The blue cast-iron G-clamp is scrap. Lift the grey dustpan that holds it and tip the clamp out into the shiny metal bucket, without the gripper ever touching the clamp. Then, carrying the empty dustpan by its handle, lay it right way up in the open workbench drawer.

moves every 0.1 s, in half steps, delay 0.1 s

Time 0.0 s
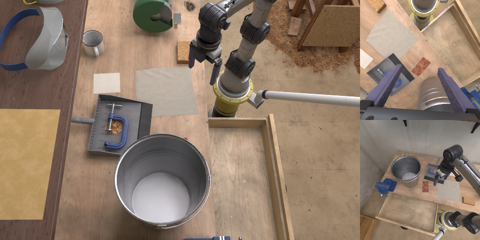C561 R532724414500600500572500431080e580679466

hold
R496504500500498500500
R488510499500496500494
R472524495498492500500
R454538494496488502494
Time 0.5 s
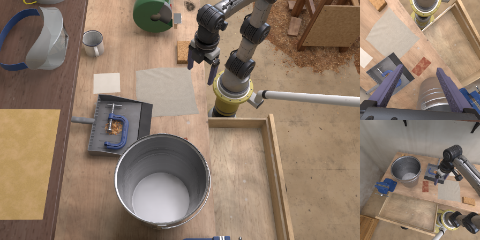C561 R530726414500600500574500433074e580679465

R436552492496484502500
R425560489496482502494
R419564488496480504500
R417564490496478504495
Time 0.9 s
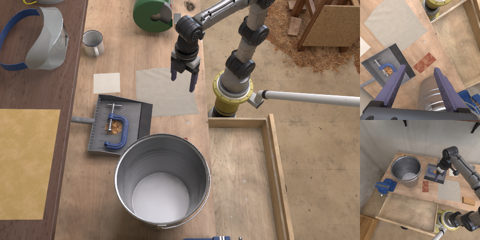C561 R513740411499600496583498444062e572680458

R417562490496480504500
R415560488496480504495
R413558488496480504500
R413558488496482504495
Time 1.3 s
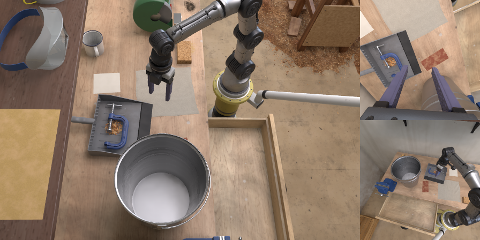C561 R494753409499600492591498459052e557683450

R413556488494482503500
R413554490496482502495
R411552489496484502500
R409552487496484504495
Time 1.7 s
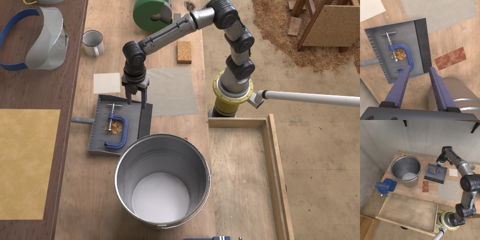C561 R477764407499599489595498470042e544688446

R409552487496484504500
R409550487496484504496
R409548487496484504500
R411548487496484504497
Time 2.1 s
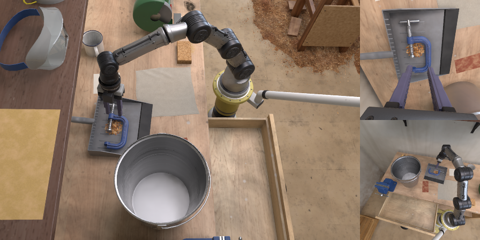C561 R453777403499599485599499484033e521703439

R417546490496486502500
R429538491498488502500
R448528493498492502500
R468516497498496502500
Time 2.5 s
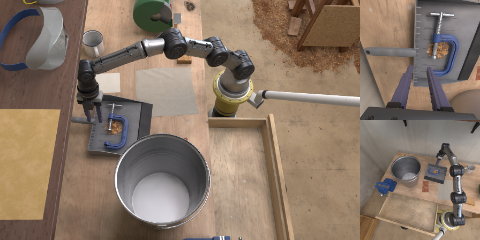C561 R438786401500599483600499493030e506718437

R482508498
hold
hold
hold
R500502498500498500500
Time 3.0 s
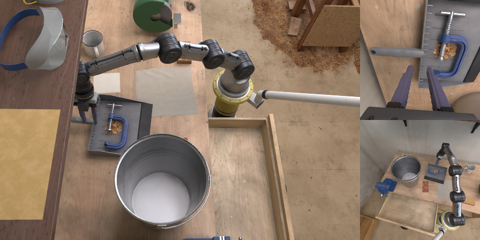C561 R436787401499598483600500494030e505721437

R500510498
R500524496
R501544492
R501558488
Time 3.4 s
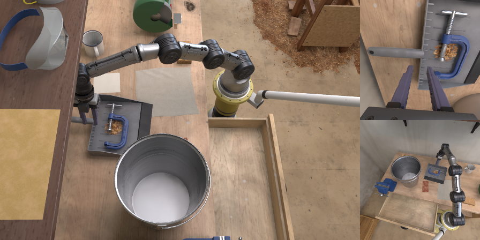C561 R436789401499598483600500495030e504721436

R503560490
R501554492
R501536494
R500518496
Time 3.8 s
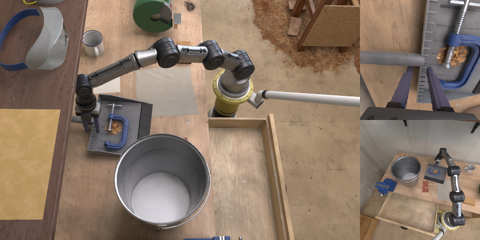C561 R436802399499598483600500495030e503725435

R500504498
hold
hold
R500500500500500500470
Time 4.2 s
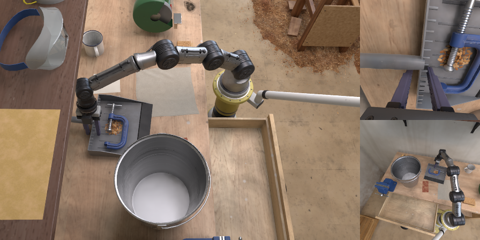C561 R436804398499598483600500495030e503726434

hold
hold
hold
hold
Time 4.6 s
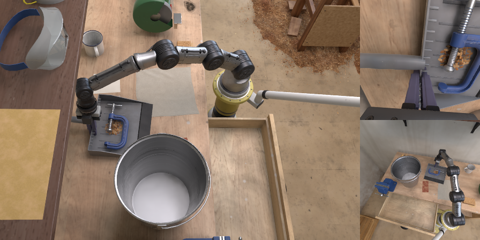C561 R436804398499598483600500495003e503726434

hold
R500482500
R500464500500500498500
R500450498
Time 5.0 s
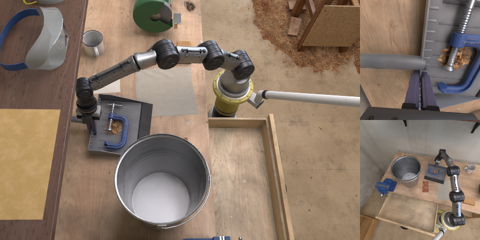C561 R436801398499598482600501495003e503724434

R502450500501500492500
R504468502
R502486502
hold
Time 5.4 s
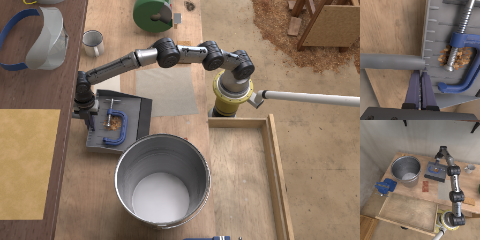C561 R436795398500598482600499495003e503724434

R502496500501500494500
hold
hold
hold
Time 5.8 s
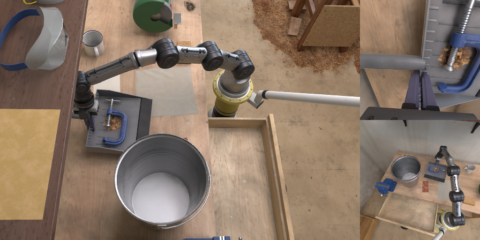C561 R436795398501598482600498495003e503725434

R504496502503500494500
R502496504503504494500
R499496508500510496500
R495496516500520496500
R489496527502532496500
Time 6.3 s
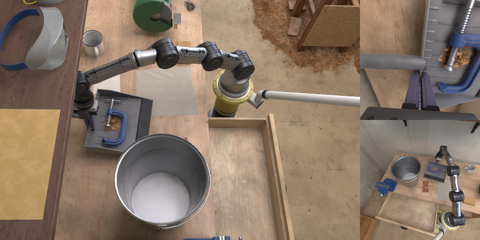C561 R435795399501598482599497489003e503724435

R487496535502544496500
R488494539500550496500
R492496539500552496500
R498496540500552496500
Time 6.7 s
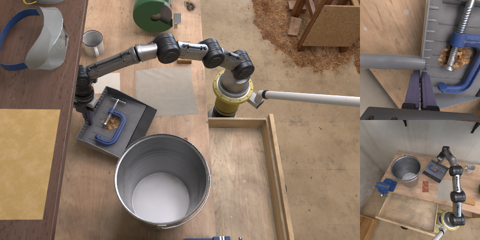C561 R432795407494598484590498456003e504720439

R505496537501552494500
R509494533501554494500
R513496531500554496500
R517496530498552496500
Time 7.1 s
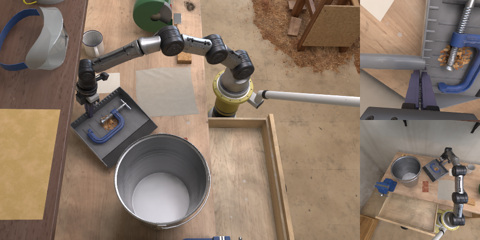C561 R432795414489599488568498426003e507716442

R524494524498552496500
R528494521498554496500
R531494515498554498500
R533496511496552498500
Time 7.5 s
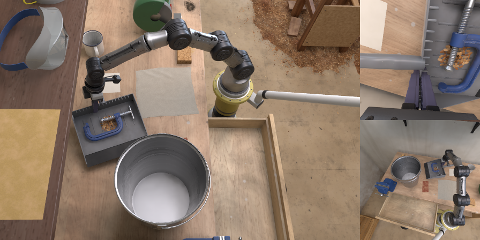C561 R437795420485599494532499405003e513710443

R538496506494552497500
R540500500494554497500
R539508496494550497500
R537518493494544497500
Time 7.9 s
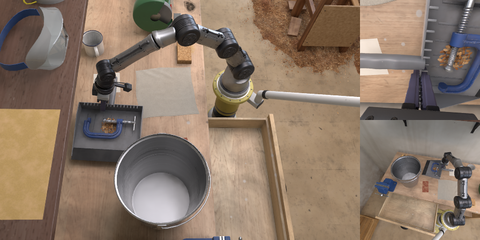C561 R446796421483599501486499401003e520704442

R529524493496534498500
R516526496498520500500
R508524497498508500500
R502514498
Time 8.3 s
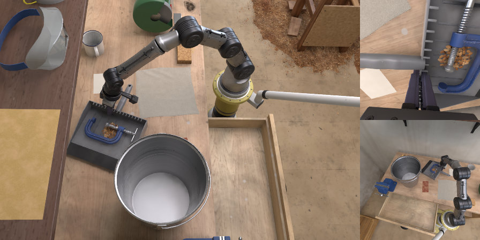C561 R451802420484599506464500407003e520706440

R500508498500502502526
R500502500
hold
hold
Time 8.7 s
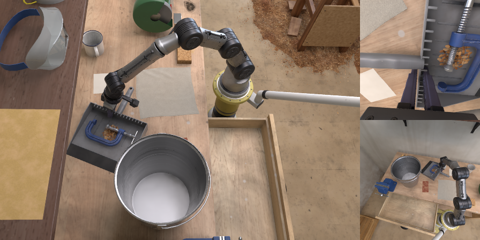C561 R451804420483598506463500407025e520706440

hold
hold
hold
hold
R502492498
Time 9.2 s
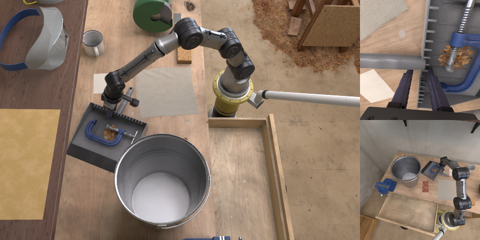C561 R451804420483598506463500407029e520706440

R504478498
R508456499
R512442499500496498503
R511442507500486498500
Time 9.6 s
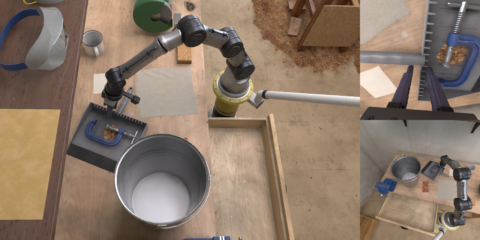C561 R453795420484599506465500406030e524702441

R512448519500476498506
R513464533498466496500
R512476539498456496505
R512482541500450498500
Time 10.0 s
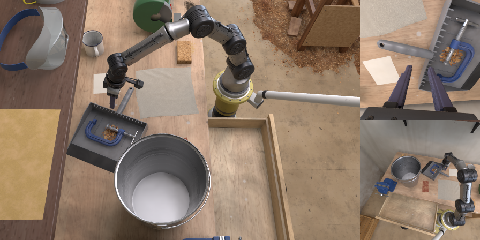C561 R455787425485599502485500401040e528698445

R512486539500450500504
R511490533500450504500
R509492527499450508504
R510496519497450512500
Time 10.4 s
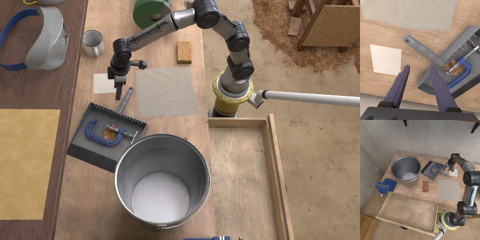C561 R458784434483598494528499404049e534693452

R509498513493452515504
R508500505490454519500
R508502499488456521503
R509502493482458522500
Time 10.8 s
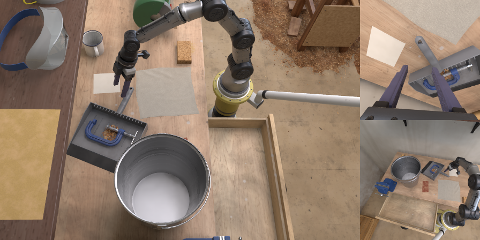C561 R460784435474594479559499420056e540690457

R507504487478460524503
R508504483476462524500
R508504481472464523503
R508502481468466523500
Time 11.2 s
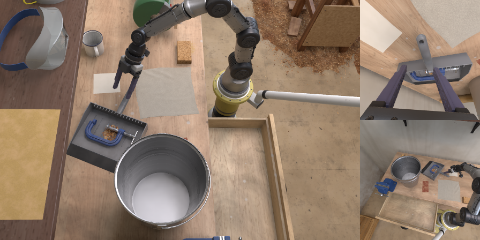C561 R462785432468584457578498437062e543691461

R508500479468468523500e480520522
R506500480468472521500
R506500482470476517500
R505498488479484514500
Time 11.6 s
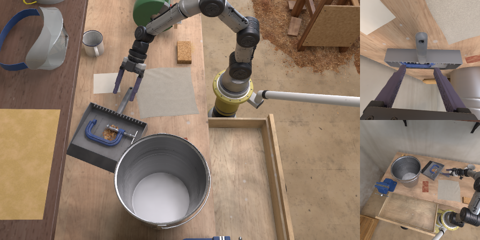C561 R464785428469563429591499459062e537697467

R503498494487490509503
hold
hold
R500500498
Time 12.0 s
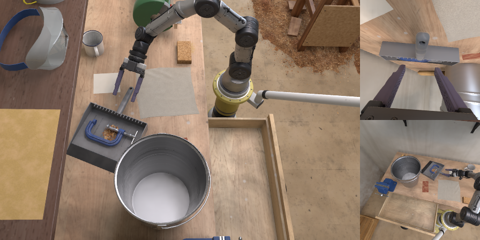C561 R464785427469557424593500463065e535699468

hold
hold
hold
R497514494500500500497
R493532487500498500490
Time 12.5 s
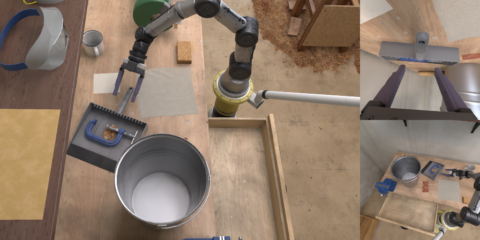C561 R464786426470557424593500463062e535699468

R488554477
R485568470500500500494
R487560473
R490544479
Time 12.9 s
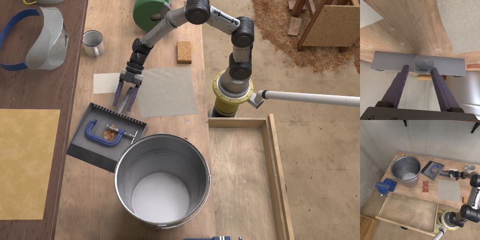C561 R461799421470558424593500464049e526707466

R495526487
R499514494
hold
R498500500500500500497
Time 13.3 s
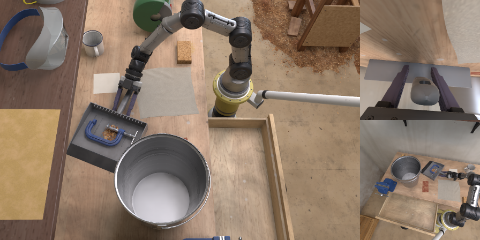C561 R460803419470557424593500464049e524710465

R498500500500500500460
R500500500500500500460
R502500500500500500468
hold
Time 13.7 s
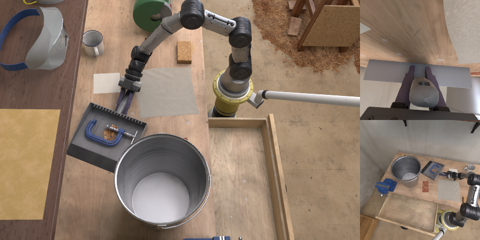C561 R460803419470557424593500464022e524710465

hold
hold
R500490502498500502500
R500480502494500501500
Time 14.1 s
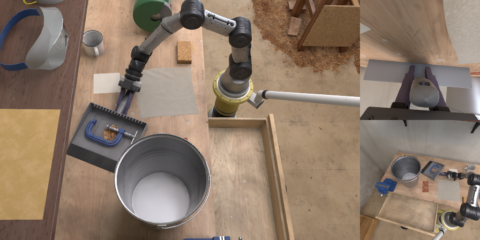C561 R460803419470557424593500464022e524710465

R500456504489500505500
R499436508485500507500
R497418510483500506500
R495398510483500506500
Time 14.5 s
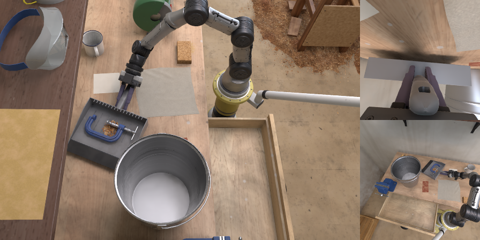C561 R460793420469553421593500464022e527707466

R495392510
R491394509492500503500
R491396509492500503500
R491396509
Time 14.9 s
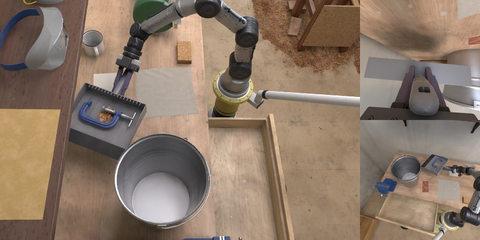C561 R459768423469549418593500464022e538696467

R491408509
R493424507
R496448504
R498468502
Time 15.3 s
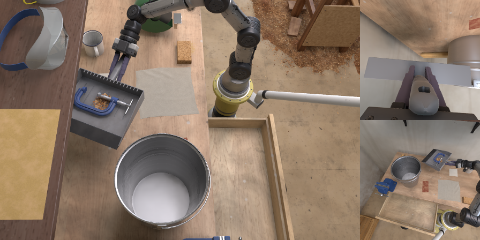C561 R457752424469548418593500464022e543692467

R498486502494500503500
hold
hold
hold
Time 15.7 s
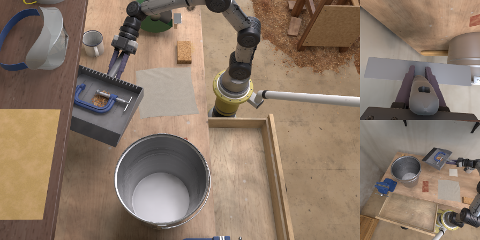C561 R457751425468548418593500464022e543692467

R500496500492500503500
hold
hold
hold
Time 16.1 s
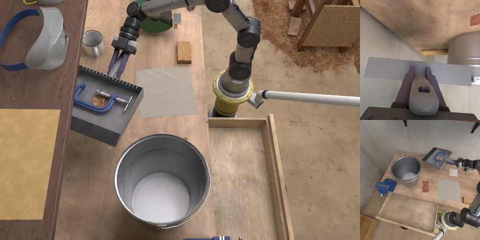C561 R457751425468547417593500464022e543692467

R500494498494500503500
hold
R502490500
R506482499494500501500
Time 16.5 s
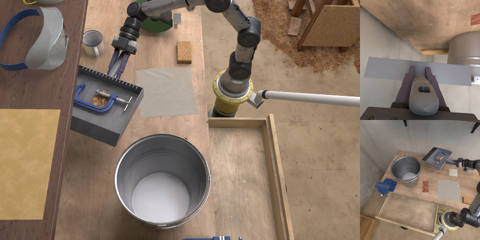C561 R457750425468546417593500464022e543692467

R510464497
R516444496
R525426490494502503500
R534418485
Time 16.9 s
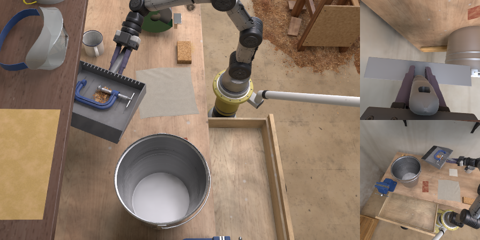C561 R460742424468546417593500463022e547690466

R544420478498502502500
R553432469500502500500
R562450456500502500500
R571468447500502500500
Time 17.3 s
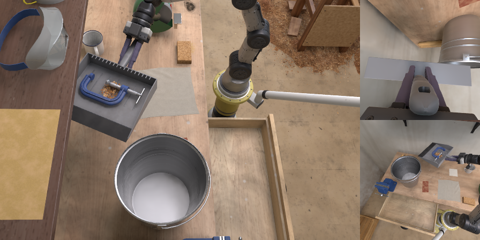C561 R471727418466549419592500461022e562685464

R580478443500504500500
R586482446500504500500
R589486450500502500500
R592488459498502500500
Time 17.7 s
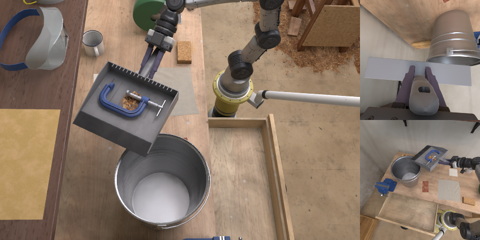C561 R492723404464554424590500457022e586683464

R596490467496504502500
R601492475496504502500
R602492482498502500500
R604492488500502500500
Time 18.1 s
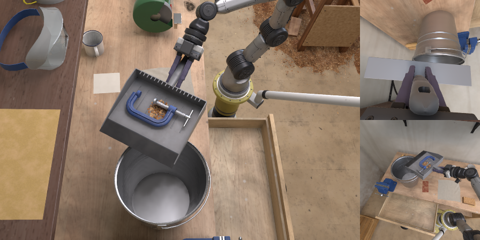C561 R514722399461556427589500453022e605687474

R599488491500504498500
R589486496500504496500
R577482497502502496500
R563474494507500495500
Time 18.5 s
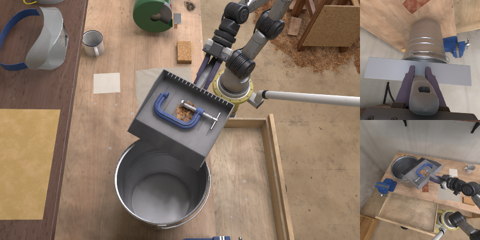C561 R531721398460561431587500450022e609691490

R543464490509500493500
R519460488511500493500
R503456486513500491500
R494454481515500491500
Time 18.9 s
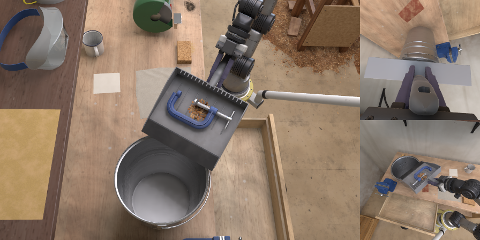C561 R539713396466573441586500450022e596687493

R486452477515500489500
R482450474517500490500
R481448470519500490500
R479454464528500485500
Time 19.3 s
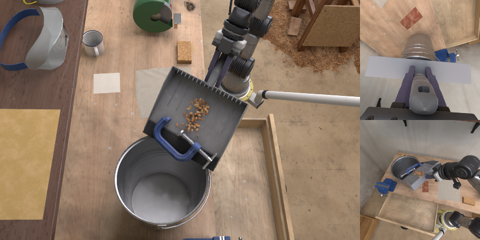C561 R536702391474586455586500450022e585681476

R479454466530500483500
R483462470523500486500
R486472475515500491500
R490488481509500495500
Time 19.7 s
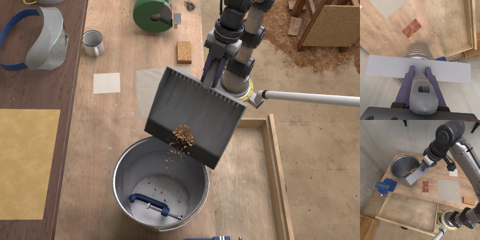C561 R532694384484595473586500450022e570680451

R483496472504500498500
R458502432498500502500
R462508436496500502500
R510500519500500500500
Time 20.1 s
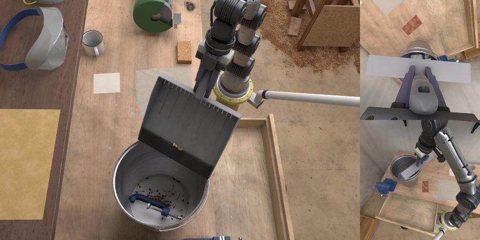C561 R526695374485595474586500450022e562684437

R533490557
R493496485496500502500
R469508445
R509502515502500498500
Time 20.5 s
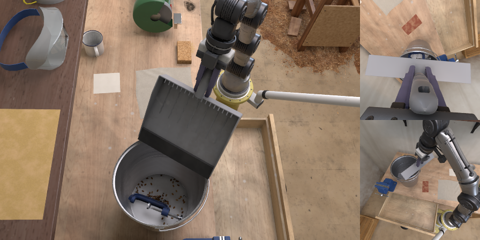C561 R526695374485595474586500450022e563684437

R543488576502500500500
R533490557
hold
hold
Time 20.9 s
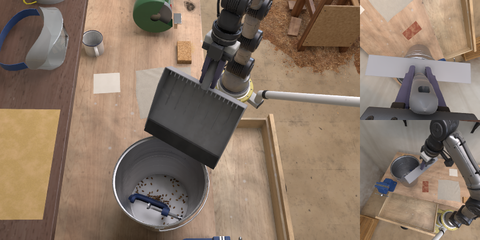C561 R532694384485596475586500450022e569680448

hold
R504500498496498502500
R513504495494496503500
R525508490489492505500
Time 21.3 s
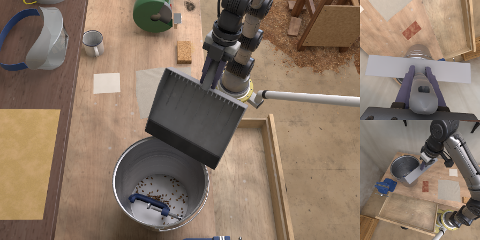C561 R533694384485595473587500451022e571680450

R538512485483488506500
R552518481479482510500
R563526474477478512500
R571532471475476510500
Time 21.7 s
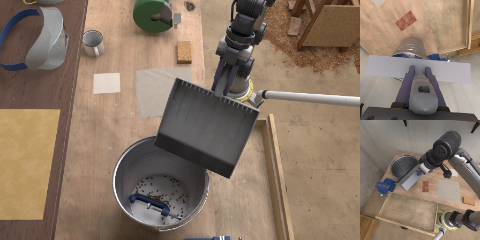C561 R544699379482589457593500462022e578679465

R577536467473474507500
R584540466473472505500
R586544466475470506500
R587550468476472504500
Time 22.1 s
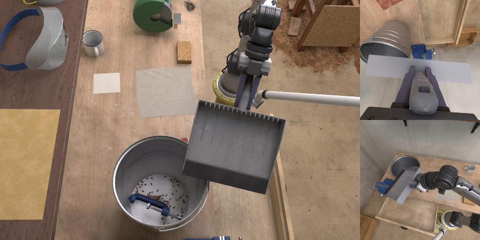C561 R562709372489578438599500483022e580681479

R585556470478472502500
R575566475480476502500
R562576482482482500500
R543584490484486500500
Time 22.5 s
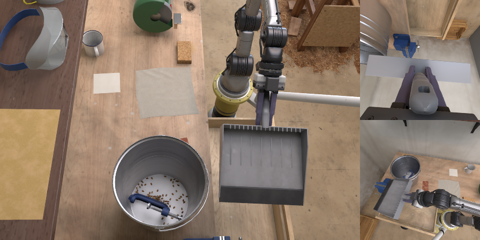C561 R577721367499568426600500499022e578683485

R527592495486492501500
R512600499488496499500
R504606502490498499500
R500606504492500499500e501498470
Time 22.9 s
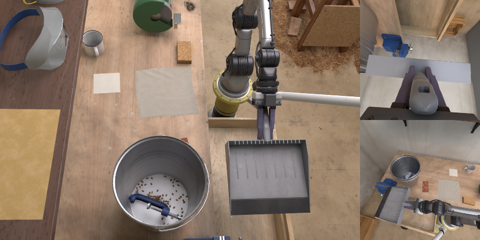C561 R582746366504559419600500505022e576686485

R502606504492500499500e502502458
R500606504492500499500e503516450
R500604504490502501500e502520440
R502602502490502501500
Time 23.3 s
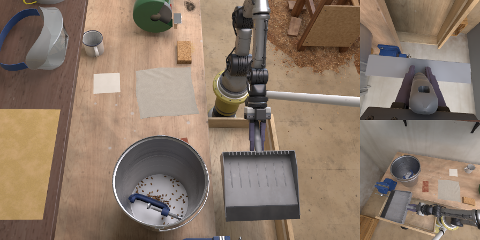C561 R582771367504554416600500504022e577688474

R504598502492502499500
R506582503494502499500
R506564501496502500500
R504542500
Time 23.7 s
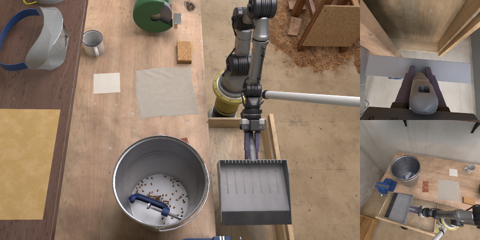C561 R583788367502550414600501503022e578692459

R502522500498500500500
R500508500
hold
hold
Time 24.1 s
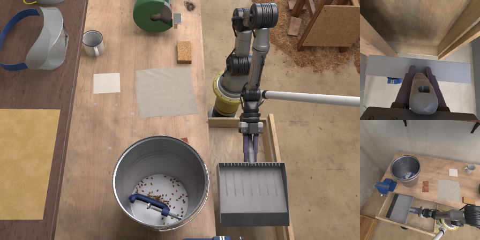C561 R583793367502550414600500503022e578696452

hold
R500498500496500500500
R500500498
R501510494
R501526488
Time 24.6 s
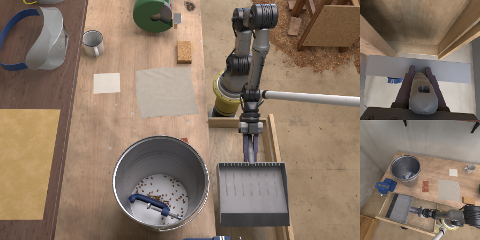C561 R583794367502549413600500503022e579696450

R500550480
R499572472496500500500
R497584468
R497588466
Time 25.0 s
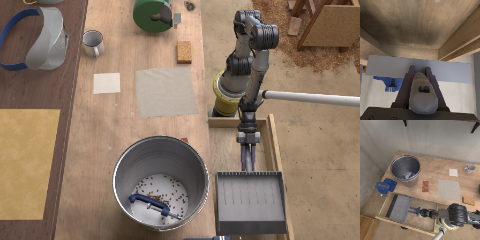C561 R583809361502548412600500503022e580708432

R497590468498502500500
R499590472
R498584476498500500500
R498576478
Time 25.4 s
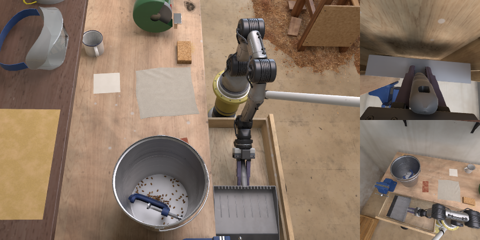C561 R583829354502547412600500502022e581727416

R499560486498500500500
R501542494e503544470
R500524498e502526474
R500512500500500500526e502514482
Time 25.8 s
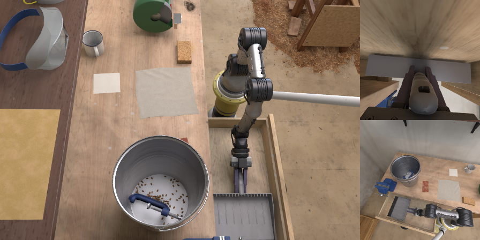C561 R582840352502547412600500502022e581737408

R500504500
hold
hold
hold
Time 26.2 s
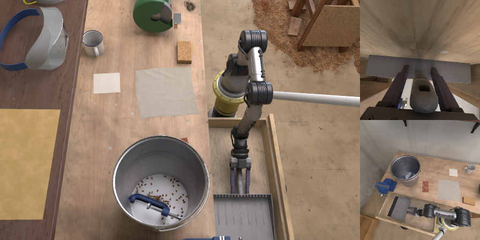C561 R582840352502547412600500502048e581738407

hold
R500494500500500500504
R500484502500500500515
R500466502
R500450500500500500510
R500434500
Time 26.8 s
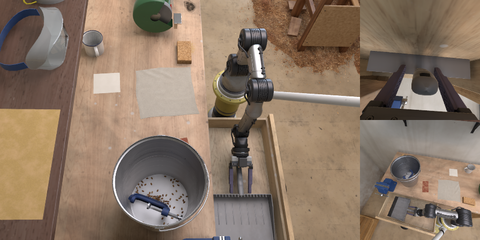C561 R582836352502547412600500502063e581734409

R500420498500500502503
R499410494
R499406492
R501406492
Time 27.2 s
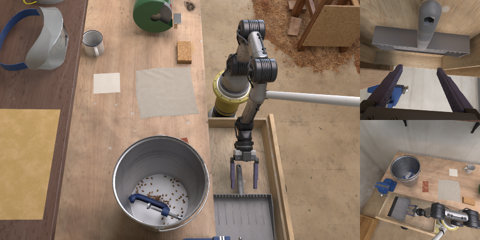C561 R582819352502547412600501502076e581718419

R501410492500500500504
R501422492
R499438494
R500458496
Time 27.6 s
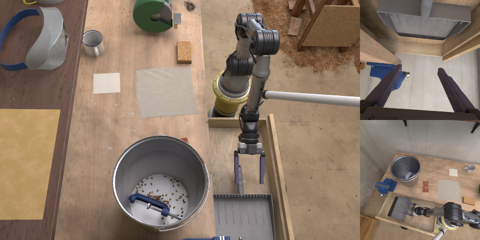C561 R583798350502547412600501502080e579701436

R500474498
R500488498
hold
hold
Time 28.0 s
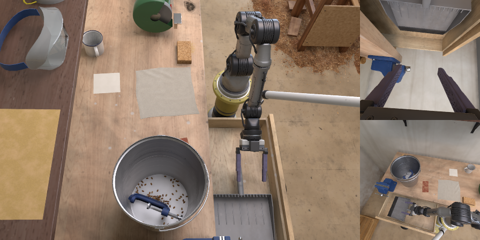C561 R582793350502547412600501502080e579699439

hold
hold
hold
hold
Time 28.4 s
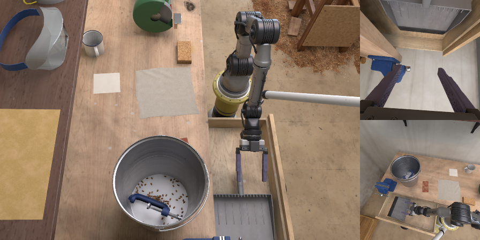C561 R582793349502547412600501502080e579699439

hold
hold
hold
hold
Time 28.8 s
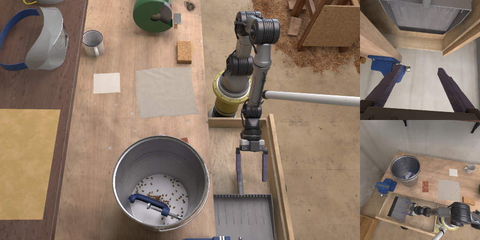C561 R582793349502547412600501502080e579699438

done
